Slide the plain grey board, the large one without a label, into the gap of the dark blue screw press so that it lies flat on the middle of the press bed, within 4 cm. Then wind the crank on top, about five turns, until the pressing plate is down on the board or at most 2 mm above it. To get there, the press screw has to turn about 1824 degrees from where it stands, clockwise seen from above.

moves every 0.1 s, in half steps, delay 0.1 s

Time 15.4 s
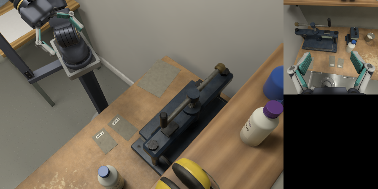C558 R439614364564561455441502419096e394594462

hold
R506510504500496500500
R516526512500490502500
R528548522500482506500
R542570532500476508500
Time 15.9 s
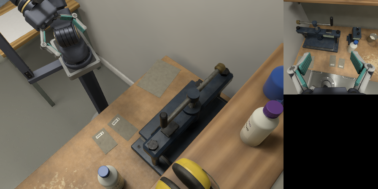C558 R441619366566562458446501416096e393594462

R550582538500470508500
R554582540502466510500
R556578540502466512500
R556574536502466510500
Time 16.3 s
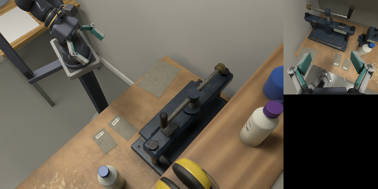C558 R454638375569568477470498405096e388593457

R556568532502464510500
R558564530502464512500
R560564528502464512500
R560566528502464512500
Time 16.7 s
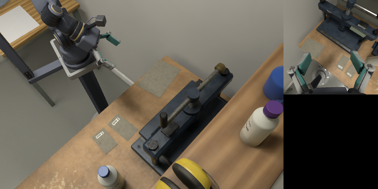C558 R467653382567575497497498400096e391586442

R558570530502466512500
R558574534502466510500
R554578540500464510500
R548582544500464508500
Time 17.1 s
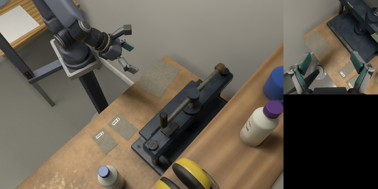C558 R480670390558580514524500403096e404580424

R542584546500466506500
R538586550500466504500
R536586550498468502500
R534586552498470502500
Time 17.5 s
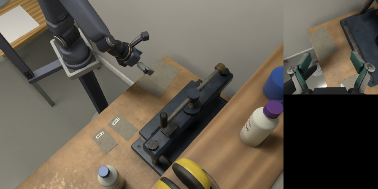C558 R488689401549582528549501413096e424582410

R530588552500474500500
R530588552500476498500
R530586550500478498500e600554460
R530586550500480498500
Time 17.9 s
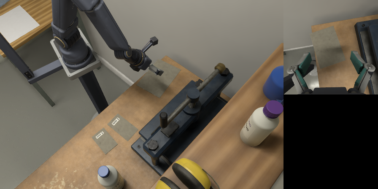C558 R494706411544583536563501422096e440589401

R526574542500486498500
R518554530500490498500
R512530516500494498500
R506510504
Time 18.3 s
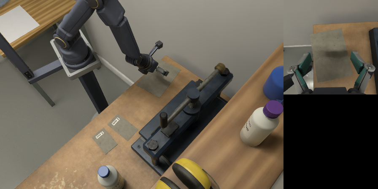C558 R499721420540582541571500430096e459602396

hold
R500500500
hold
hold
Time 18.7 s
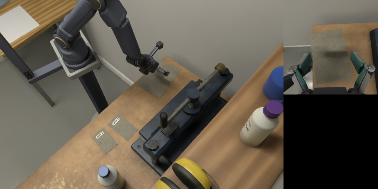C558 R499722420540582540571500430096e460602396

R500512500
R500530500
R500550500
R500568500
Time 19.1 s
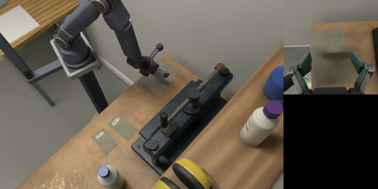C558 R499728420540582541571500430096e465607395

R500564502
R498546500500500500500
R500532500
R500528500
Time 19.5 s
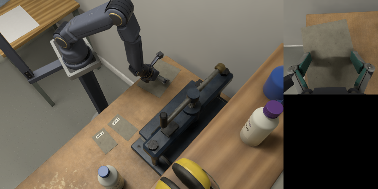C558 R499739420540582541571500430096e473618394

R496520498500496500500
R492512494500492502500
R486510490498486502500
R480510486498478502500
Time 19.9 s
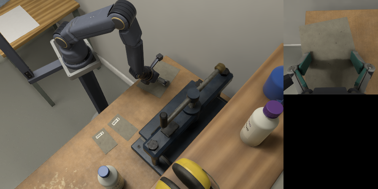C558 R498740419538581543575500434096e473619392

R476510482500472500500
R474510480500468500500
R474510480498468502500
R474510480498468502500
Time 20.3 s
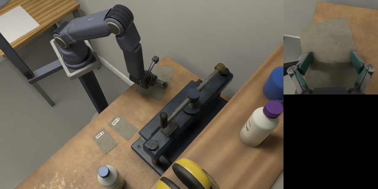C558 R493740416528581551587500451096e471620387

R474510478498468500500
R472512478498468500500
R474512480498466500500
R472512480498466502500
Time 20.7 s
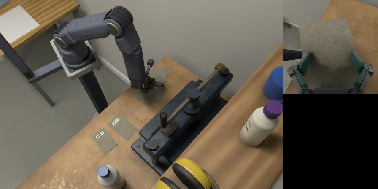C558 R488740411516581556596500473096e471620387

R472512480498468502500
R472512480498468500500
R472512480498468500500
R474512480498466500500
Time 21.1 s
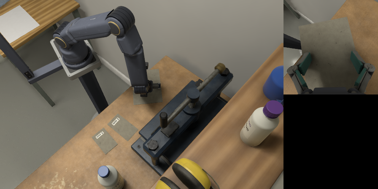C558 R482740407502581558600500496096e472621388

R474512480498466500500
R472512480498468500500
R472512480498468500500
R472512480498466500500
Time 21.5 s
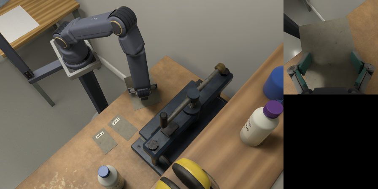C558 R477740403489581557598500519096e474622389

R474512482498466500500
R474512484500470500500
R478510486500474500500
R484512488498480500500
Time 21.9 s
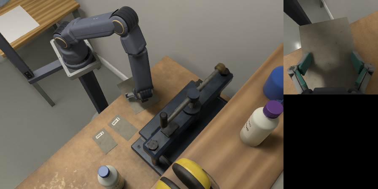C558 R472740400477581553592500540096e475623390

R490512494498488500500
hold
hold
R494490498500498498490e498492506
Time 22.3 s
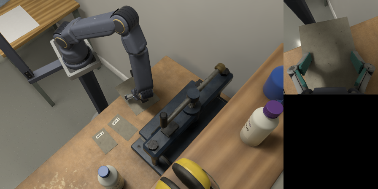C558 R471740399475582552590500543096e475623391

R488470496500498496490
R472448488504502484460
R454438478508508474460
R446446472512510468460
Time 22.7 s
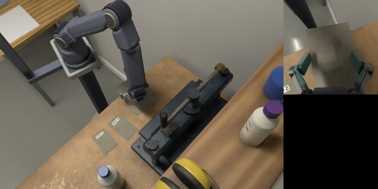C558 R465731396486583555591488541094e465613387

R444460472512508466460
R442474470510508466460
R442484470510508466460
R444490474512508466460
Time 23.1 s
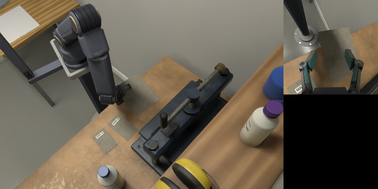C558 R452724390512578561586461533063e446607372

R444494474512508466500
R442498474510508466500e426526440
R444498476508508466500
R448500478508508466500
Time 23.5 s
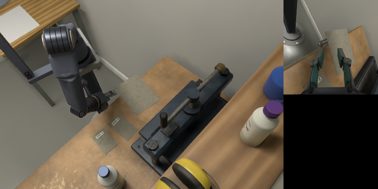C558 R440723384536567565574437523032e429612359

R452502478508508466500
R458506484508508466500
R462510494508510464500
R470514508506510464500
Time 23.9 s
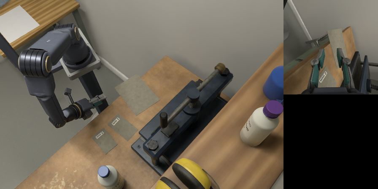C558 R431724381554552566558420515032e416619351

R476520520506510466500
R486524534506512466500
R496528544504512466500
R508534548504514466500
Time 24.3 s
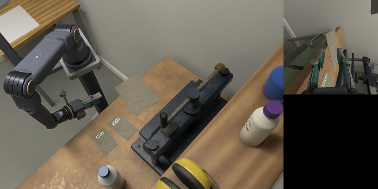C558 R427729388573529562532406506032e394639344

R518538548504514468500e444604494
R530544544504514468500
R536546538504514470500
R532538526502512478500
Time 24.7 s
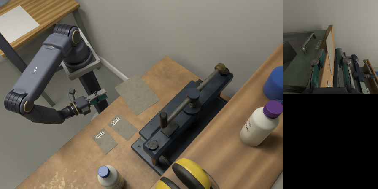C558 R433739398584506553507400500032e382664344

R526526516500508484500
R514514508
hold
hold
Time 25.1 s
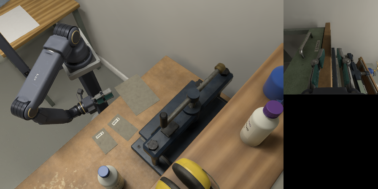C558 R436743400586500550500400500032e380673346

hold
R512500508
R528500516
R534500520
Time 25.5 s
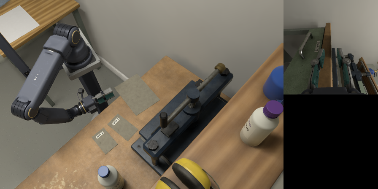C558 R439743401586500550500400500032e381674346

R534498522
R530498518
R524500514e512510498
R512500508
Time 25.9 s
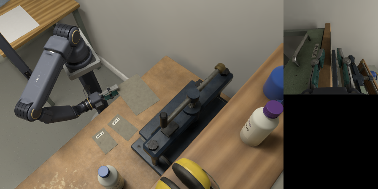C558 R445742405586500550500400500032e382675345

R504500502
hold
R500500500500500500468
hold
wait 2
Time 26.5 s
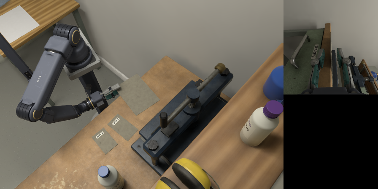C558 R446742406586500550500400500032e383676345

hold
hold
hold
hold
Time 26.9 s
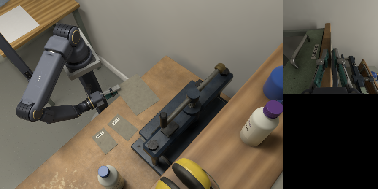C558 R446742406586500550500400500008e383676345

R500498500
R500488498502500500500
R502474496
R512454490504500502500
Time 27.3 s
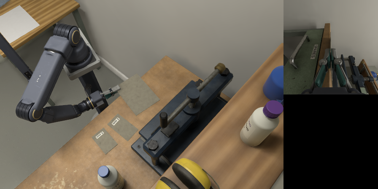C558 R446740406586500550500400499001e383673345

R522442482506498504500
R534444472506496504500
R540454466508494504500
R534468470
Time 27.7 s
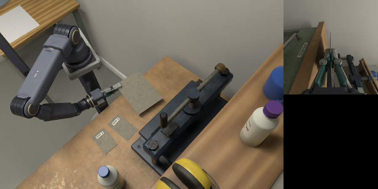C558 R452729401585501552504400496001e389659342

R524480480504498500500e526476494
R512490490
hold
hold
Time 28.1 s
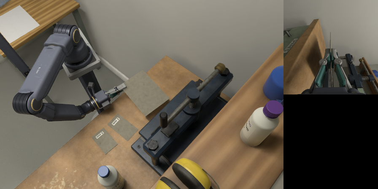C558 R456725397584501554505400493001e393656341

hold
R514502486500498500500
R530502468500496500500
R546502450500494500500
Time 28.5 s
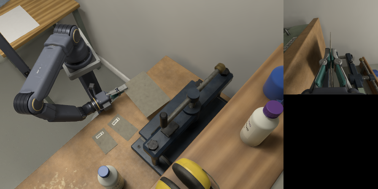C558 R460725394583501555505400493001e396655340

R558504436500494500500
R564504430500492500500
R564502432500492500500
R558504438500494500500
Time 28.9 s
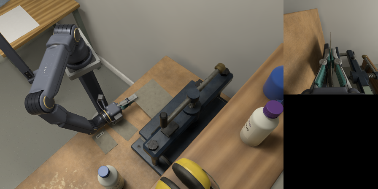C558 R473726379579501561506400493001e407654339

R550506446500496500500e544510500
R540508456500496500500
R532508464
R528508470500498498500
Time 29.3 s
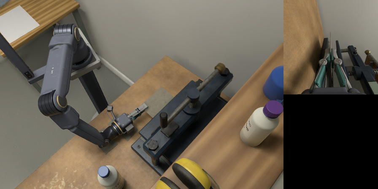C558 R482727369577501564507400494001e416656339

R522508476500498500510
R512504486500498500508
hold
hold
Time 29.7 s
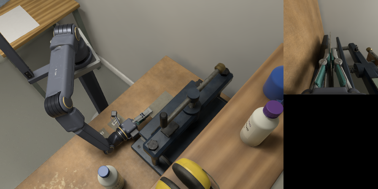C558 R486728365576501565506400493009e418658340

hold
hold
R500502500
R500508500496500504500
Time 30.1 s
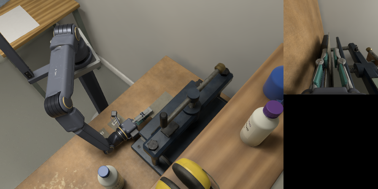C558 R485729365576501565506400494014e418659340

R500516500494500506500
R500518500494500508500
R498518502494500508500
R488510514
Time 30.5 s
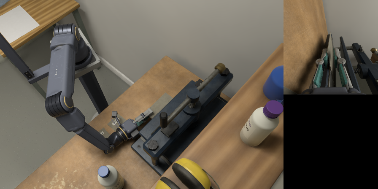C558 R485732366576508565512401498014e419658340

R474502526498502502500
R468498536500506500500
R472498540500510500500
R492496534500520498500
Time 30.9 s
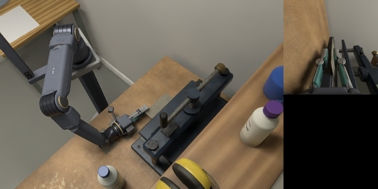C558 R480732372578508562512401498014e415656339

R510492524500530498500
R516492522500534498500e456510500
R516492520498536498500e456520502
R516494520498536498500e450530504
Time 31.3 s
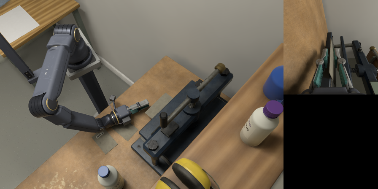C558 R482731378592507539510401496014e403659339

R516494520500534498500e448542506
R516492520500534498500
R514492520500532500500
R512494514500526500500
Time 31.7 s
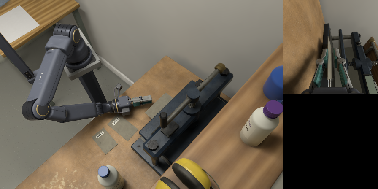C558 R486729383599506514507400494014e393670341

R510496508498518500500
R514498494
R522500480
R528500472
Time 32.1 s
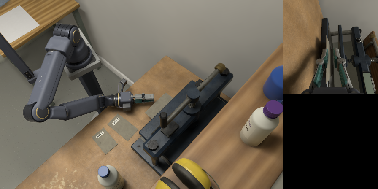C558 R489729382600506506507400494014e392674342

R530500470
R532500468
R532500468
R530500472
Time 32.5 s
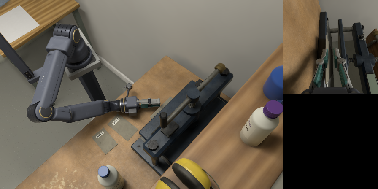C558 R496729375600506507507400494014e397672341

R526500474
R520498480
R514498484e502502500
R514498484
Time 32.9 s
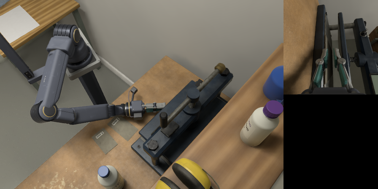C558 R501728370600506507507400494014e400671340

R514500486
R514504486
R512504488
hold
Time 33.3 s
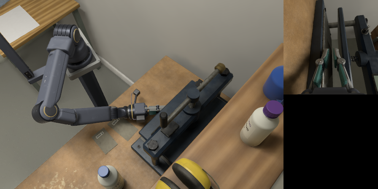C558 R504728367600506507507400494013e402671340

R502502498
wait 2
R500498498
R498494502
R486492514
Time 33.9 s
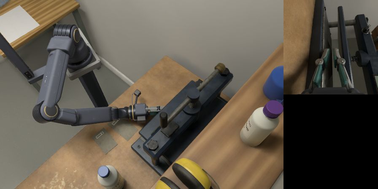C558 R504728367600506506507400494013e402670340

R474492526502500500500
R464486528506502500500
R458476522510502502500
R460460504520504506500
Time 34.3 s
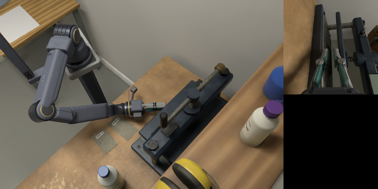C558 R498725372600507506507401491014e396668341

R466444486530504508500
R472436474534506508500
R478436468536506508540
R482436462536506508540e464416524
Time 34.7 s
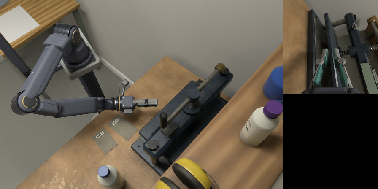C558 R491713368599512504513406468014e387650343

R484436458534506508540e478406528
R486436456534506508540e498396532
R490436456536506508540e512394540
R490438454536508508535e524394546
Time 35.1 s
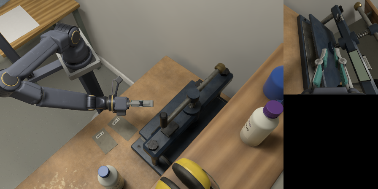C558 R487699359598519503517419444024e386627351

R490436454536506508500e532398552
R492436454534506508500e524414554
R496436452534508508500
R496436448536508508500
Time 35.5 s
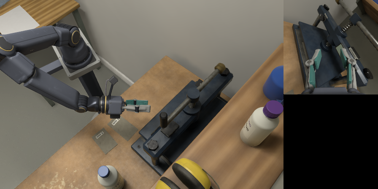C558 R485685349597525504519438424056e391607363

R496436448536506508500
R498436446536506508500
R498436446536508508500
R500436446536508508500
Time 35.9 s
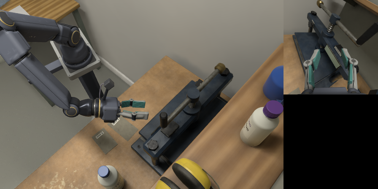C558 R484670337595530507519461410055e396598371

R500438446536508508500
R500438446536508510500
R500440446534506508500
R502452458526506506500
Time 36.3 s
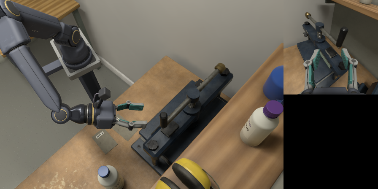C558 R484656325593535511516488402055e401596373

R502468472518504504500
R502484486510502502500
R500496494
hold
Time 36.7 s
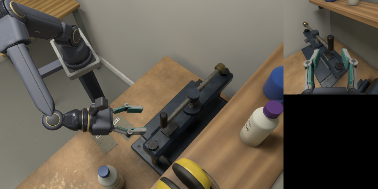C558 R484650320592537513514500401055e402596372

hold
R512506502
R526512504
R540518508500500498500
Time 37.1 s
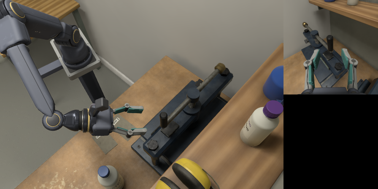C558 R486651320592536513514500401055e403597371

R548520508
R544518506
R536514506
R530512506
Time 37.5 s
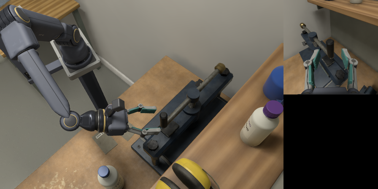C558 R496655321593535513514500401055e407599368

R524510504
hold
R502500500
R500500500500502500460
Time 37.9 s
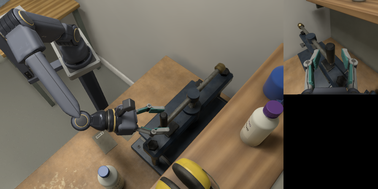C558 R500657322593536513514500401055e408600367

R500500500500502500460
R500500500500500500460
hold
R500500500500500500460
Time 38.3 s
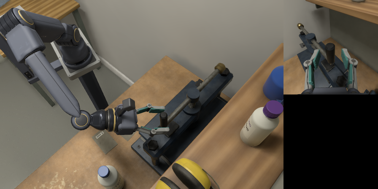C558 R500656322593536513513500401054e408600367

R500500500500500500460
R500500500500500500460
hold
hold
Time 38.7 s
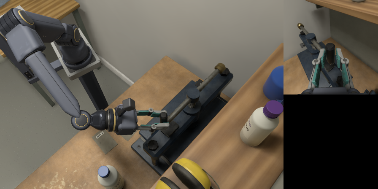C558 R500656322593536513514500401022e408600367

hold
hold
hold
R498500500
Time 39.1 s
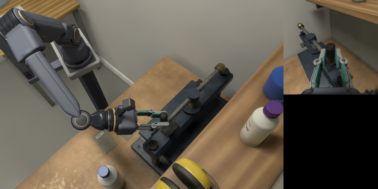C558 R500656322593536513514500401022e408600367

R488500512500496502500
R474500528500490502500
R458500554498480504500
R452502576498472506500
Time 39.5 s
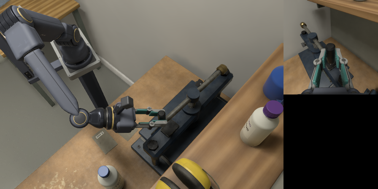C558 R497657326592536514515500401022e406597371

R466502598500468506500
R484502616500468506500
R506502632498466506500
R520502626500472504500
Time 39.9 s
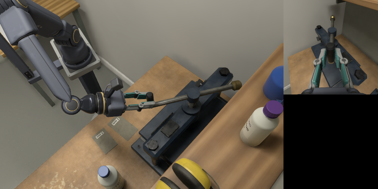C558 R489657346587541528531499405022e406590382

R534502624502476502500
R544502616500480500500e516486530
R564502600
R584502580
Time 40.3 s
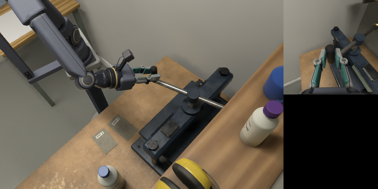C558 R498657369583542536541499409022e410586390

R602502556502494500500
R612502530502502498500
R618502508502512494500
R616500488502518492500
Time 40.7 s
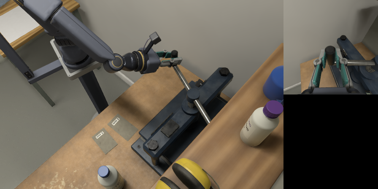C558 R519657382583542538542501409021e419590383

R616500468502524492500
R612500452500526492500
R600500430500528492500
R588500414502526492500
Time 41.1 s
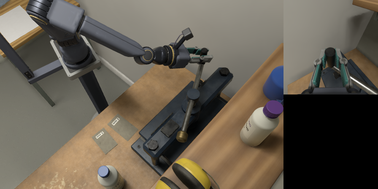C558 R545657378590537522524500403021e432599373

R570500396500526492500
R548500382500528494500
R526500370500526494500
R502500366498524494500
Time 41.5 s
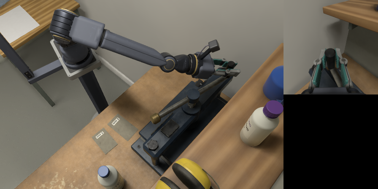C558 R561658359594533504504501400021e441608368

R476500370498522496500e480526466
R454500376498518496500e464520464
R430500386498512498500e450508468
R416500404500508500500e446494480
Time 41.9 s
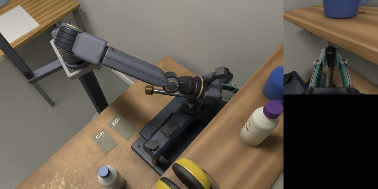C558 R559658333595528489488500401021e438613361

R402500414500502502500
R402500428500496502500
R398502440500490504500
R390502452500486504500
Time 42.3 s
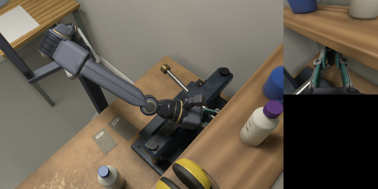C558 R540658316595529487486501401022e427610359

R386502482500484504500
R384502510498482506500
R386502534500476506500
R392504552500468506500
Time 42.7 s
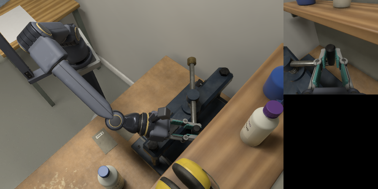C558 R516658313595532497497500400022e414604363

R402504568500466508500
R412504580500464508500
R430504596500462508500
R452504610500464508500
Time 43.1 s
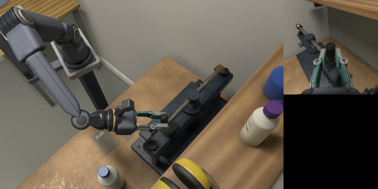C558 R495658326592536514515500401022e406597371

R478504620498466508500
R502504624498466506500
R516504610500472504500
R518506594500476502500
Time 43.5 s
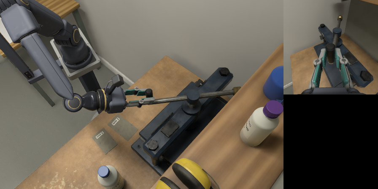C558 R490659349586541530533499406022e407590382

R512504554
R506504526
hold
hold
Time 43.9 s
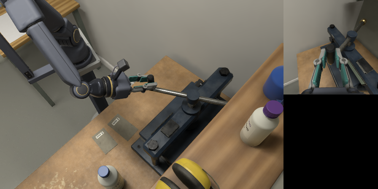C558 R492659358584541534538499408022e408589384

hold
R508504538500488502500
R520504568500486502500
R542504586
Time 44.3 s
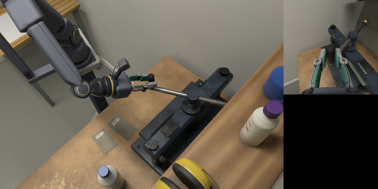C558 R493659362584541536540499408022e409587386

R562504586502488502500
R586504572502490502500
R600504550502494500500
R610504526500504498500e538526452
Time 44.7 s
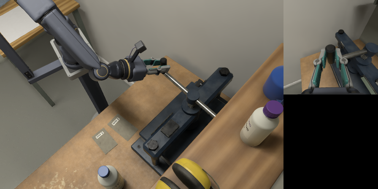C558 R508659377582542539543500410022e416587387

R616502506500512496500
R614502486502520494500
R614502472502522492500
R608502452500524492500
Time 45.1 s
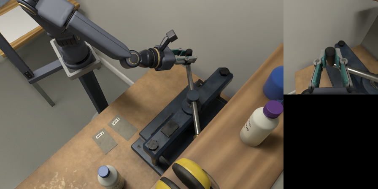C558 R532659382586540531534501406021e426594378

R598502436500526492500
R586500418500526492500
R572500402500526492500
R552500388500526494500
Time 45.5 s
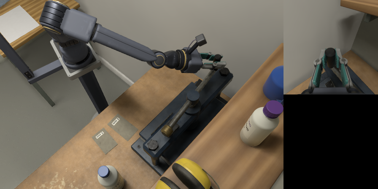C558 R554660371593535515515501401021e438604370

R530500378498526494500
R506502370498524494500
R484502374498522496500
R460502378498518498500
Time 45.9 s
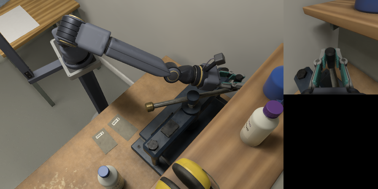C558 R562660348595530496496501400021e443611366

R440502386500514500500
R422502400500510502500
R412502414500504500500
R408502426500498500500
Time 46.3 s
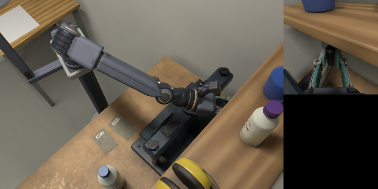C558 R554660326595529486486500401022e437613361

R404502434500494504500
R396502448500488504500
R392504466500486504500
R388504494500482504500
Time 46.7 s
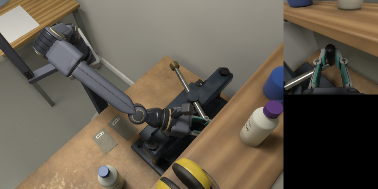C558 R532660313595530491490501401022e424609360

R390504520500480506500
R392504542498474508500
R398504556500468508500
R408504570500464508500
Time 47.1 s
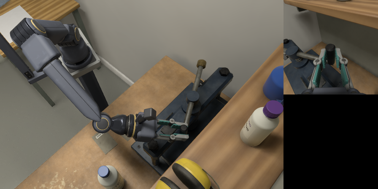C558 R508660316594533502502499400022e412602365

R420506582500464508500
R438506598500464508500
R460506610500464508500
R484506616500466508500
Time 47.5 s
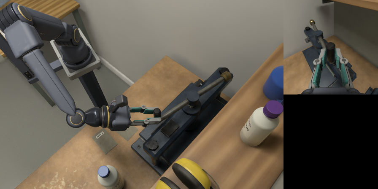C558 R491661333590538520522499403022e407595374

R506506626498466506500
R520506624498472504500
R530506624500476502500
R542506610500482502500
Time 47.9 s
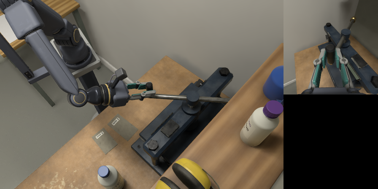C558 R492661357584541534538499407022e409588384

R556506604
R576504580
R594504562502492500500e532514472
R606504538502500498500
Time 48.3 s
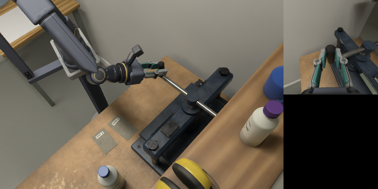C558 R505661376582542539543500410022e415588386

R614504516500508496500
R616504496500516494500
R612502480500520494500
R596502468502520494500
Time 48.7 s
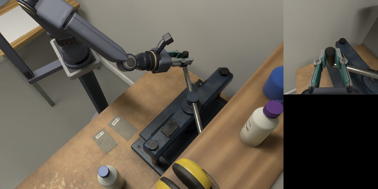C558 R529661383585540533536500407021e426593379

R574502462502518494500
R540502470
R514502478500502498500
R500502484
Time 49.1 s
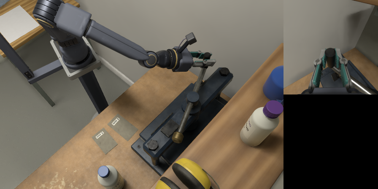C558 R543662380589538524526500404021e431597375

hold
R502502482500500498500
R524502468500506496500
R550502450500514496500
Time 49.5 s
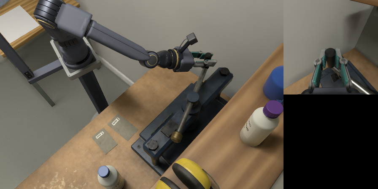C558 R544662379590538523525500403021e433598374

R562502424502522494500
R562502400502526492500
R548502382500526494500
R526502372500526494500
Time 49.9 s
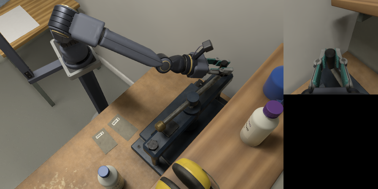C558 R559662365594534508509501400021e442606370

R500502366498524494500
R476502368498522496500
R452502374498518498500
R432502388500512500500
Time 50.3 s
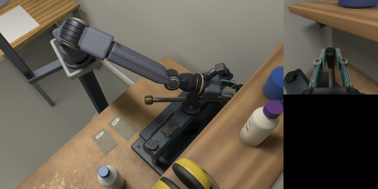C558 R561662339595529492491500400021e442613364

R416504404500508502500
R404504416500502502500
R404502430500496502500
R400504438500492504500
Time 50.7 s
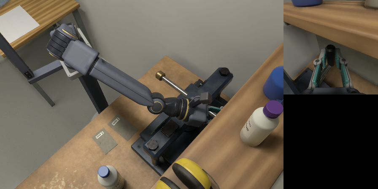C558 R546662319595528486485500401022e432613359

R392504456500488506500
R386504476500484506500
R388504506500480506500
R390504532500476508500
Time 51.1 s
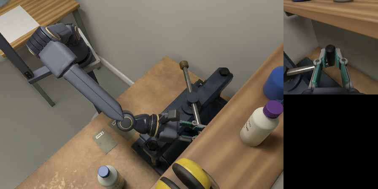C558 R523662312595531494494501400022e420607361

R392504550500470508500
R400506562500466508500
R412506578500464508500
R426506592500464508500
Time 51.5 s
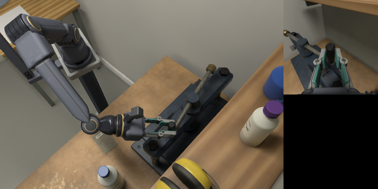C558 R500663321593535509510499401022e410600367

R452506608500464508500
R474506620498464508500
R496506624500466506500
R514506624500470506500e508478534
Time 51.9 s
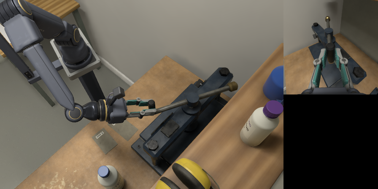C558 R489663343588540527530500405022e408593377

R526506624500474504500
R534506618500480502500
R552506608500484500500
R570506592
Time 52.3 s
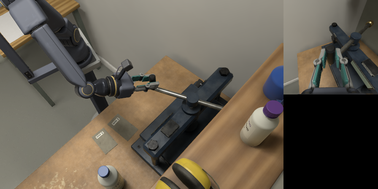C558 R496663366583541537541499409022e411588385

R590506568
R606504546502496500500
R614504522500506498500
R618504500500514494500
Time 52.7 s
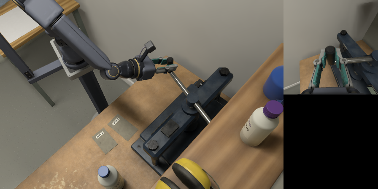C558 R515664381582542539543501410021e420590382

R618504480502522494500
R616502464502524494500
R608502444500528492500
R596502426500528492500
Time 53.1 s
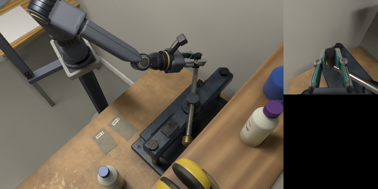C558 R541664380589538526528501404021e433598374

R580502408500526492500
R564502392500528494500
R542502378500528494500
R520502368500526494500
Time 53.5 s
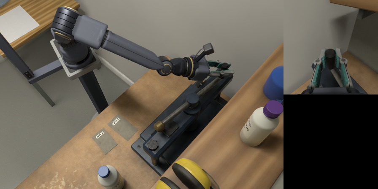C558 R559664364594533508508501400021e444607370

R494502366498524496500
R470502370498522498500
R446502376500516498500e458518460
R426502390500512500500e444510460
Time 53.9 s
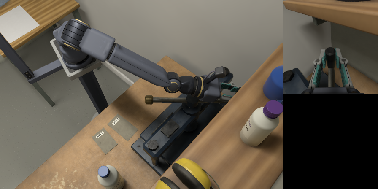C558 R561664338595529491491500400021e443614363

R412502406
R404502420500500502500
R402502432500496502500
R400504440500492504500
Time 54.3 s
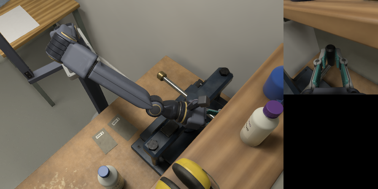C558 R544664318595529486485501401022e431614358

R392504462500486504500
R386504484500484504500
R390504512498482506500
R394504536500476508500
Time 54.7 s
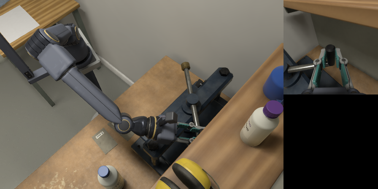C558 R522665312595531494494500400022e419608360

R410504544500474506500
R430504544500474506500
R464504530500480504500
R490504518
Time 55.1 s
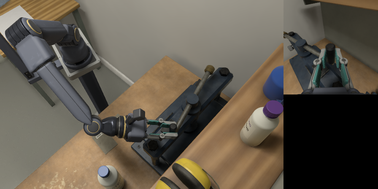C558 R504665319594534505506499400022e411603364

hold
hold
hold
R478504526502486504500
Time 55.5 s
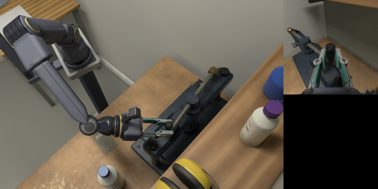C558 R503665319594534507508499400022e411603364

R454506548500478506500
R444506574500470506500
R450506594500468506500
R468506614500464508500
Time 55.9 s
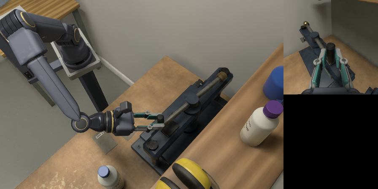C558 R493665330591537518519499402022e407598370

R492506618500468508500
R512506626498468506500
R524506620498474502500
R534506618500478502500
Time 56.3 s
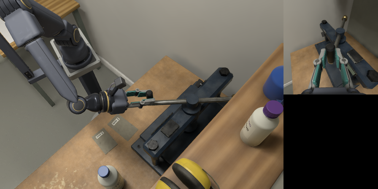C558 R490665353585541533536500407022e409591380

R542506610500482502500
R560506596500484502500
R580506578
R596506556502494500500
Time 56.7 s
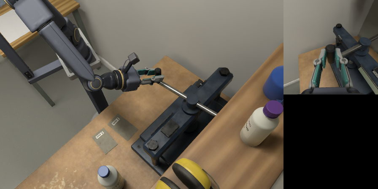C558 R501665373583542537542499409022e415589384

R606506532502502498500
R614504512500508496500
R616504494500516494500
R614504476500522494500
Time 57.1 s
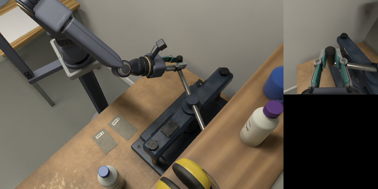C558 R524666383584541536539500408022e425594378

R610504460502524494500
R600504442502526494500
R590502426500526492500
R576502408500526492500
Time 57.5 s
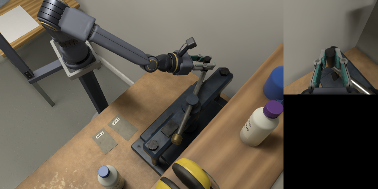C558 R545666378590538522524500403021e435600373

R560502394500528494500
R538502382500526494500
R518502374498524494500
R494502370498522496500
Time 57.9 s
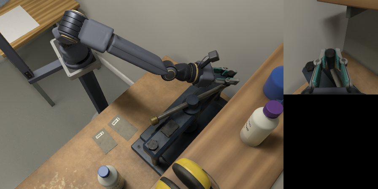C558 R562666357595531502502501400021e446610368

R472502376500520498500e474526460
R448504382498516500500e458518458
R430504396498510500500e448508464
R416504410500506500500
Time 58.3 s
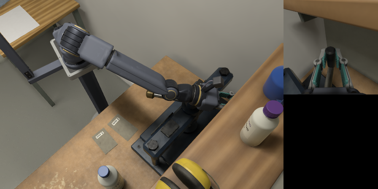C558 R558666332595528488488500401022e441615361

R408502420
R406504432500496504500
R402504440500492504500
R396504458500488504500
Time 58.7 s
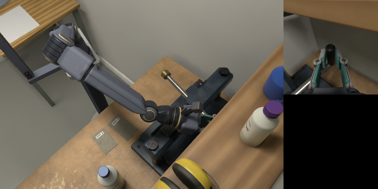C558 R540667316595529488487500401022e429614357

R390504478500486506500
R392504506498482506500
R394504530500476506500
R398506548500472508500
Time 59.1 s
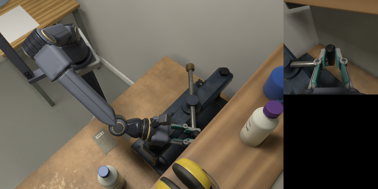C558 R517667313595531497497500400022e417608360

R404506558500470508500
R422506564500468508500
R442506564500470506500
R462506556502476506500
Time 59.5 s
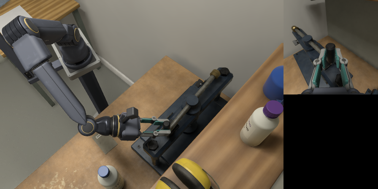C558 R498667323593536512513499401022e409602365

R480506548500480506500
R492506538
R498506526500488502500
hold
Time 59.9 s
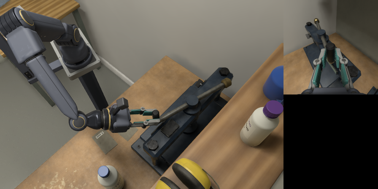C558 R493667330591538519521499402022e408599368

hold
hold
R506506512502494500534
hold
hold
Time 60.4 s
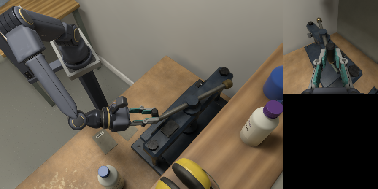C558 R492667331591538520522499402022e408599368

hold
hold
hold
hold
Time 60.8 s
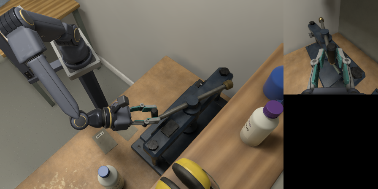C558 R493668332590538522524500403041e408600367

hold
hold
hold
R494496498
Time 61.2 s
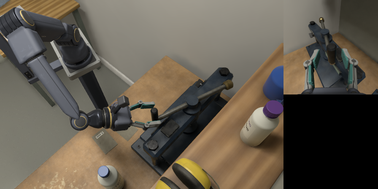C558 R493668332590538522524500403056e408600367

R482492494
R464484490
R444472486
R438462484
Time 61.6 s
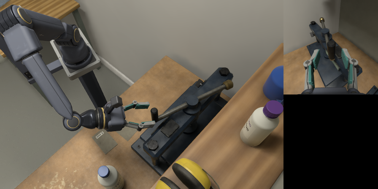C558 R485664330590538522524500403056e405598370

R442452484
R454452488
R468464492
R482478496
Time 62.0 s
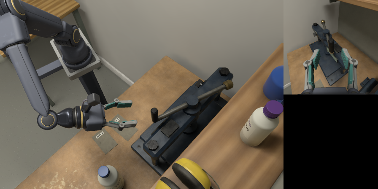C558 R475654328590538522524500403056e402594375

hold
hold
hold
hold
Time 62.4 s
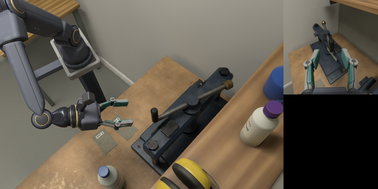C558 R474653328590538522524500403056e402594376

hold
hold
hold
hold
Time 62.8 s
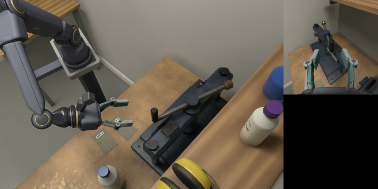C558 R474653328590538522524500403056e402594376

hold
hold
hold
hold
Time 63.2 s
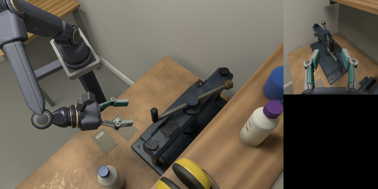C558 R474653328590538522524500403056e402594376

done
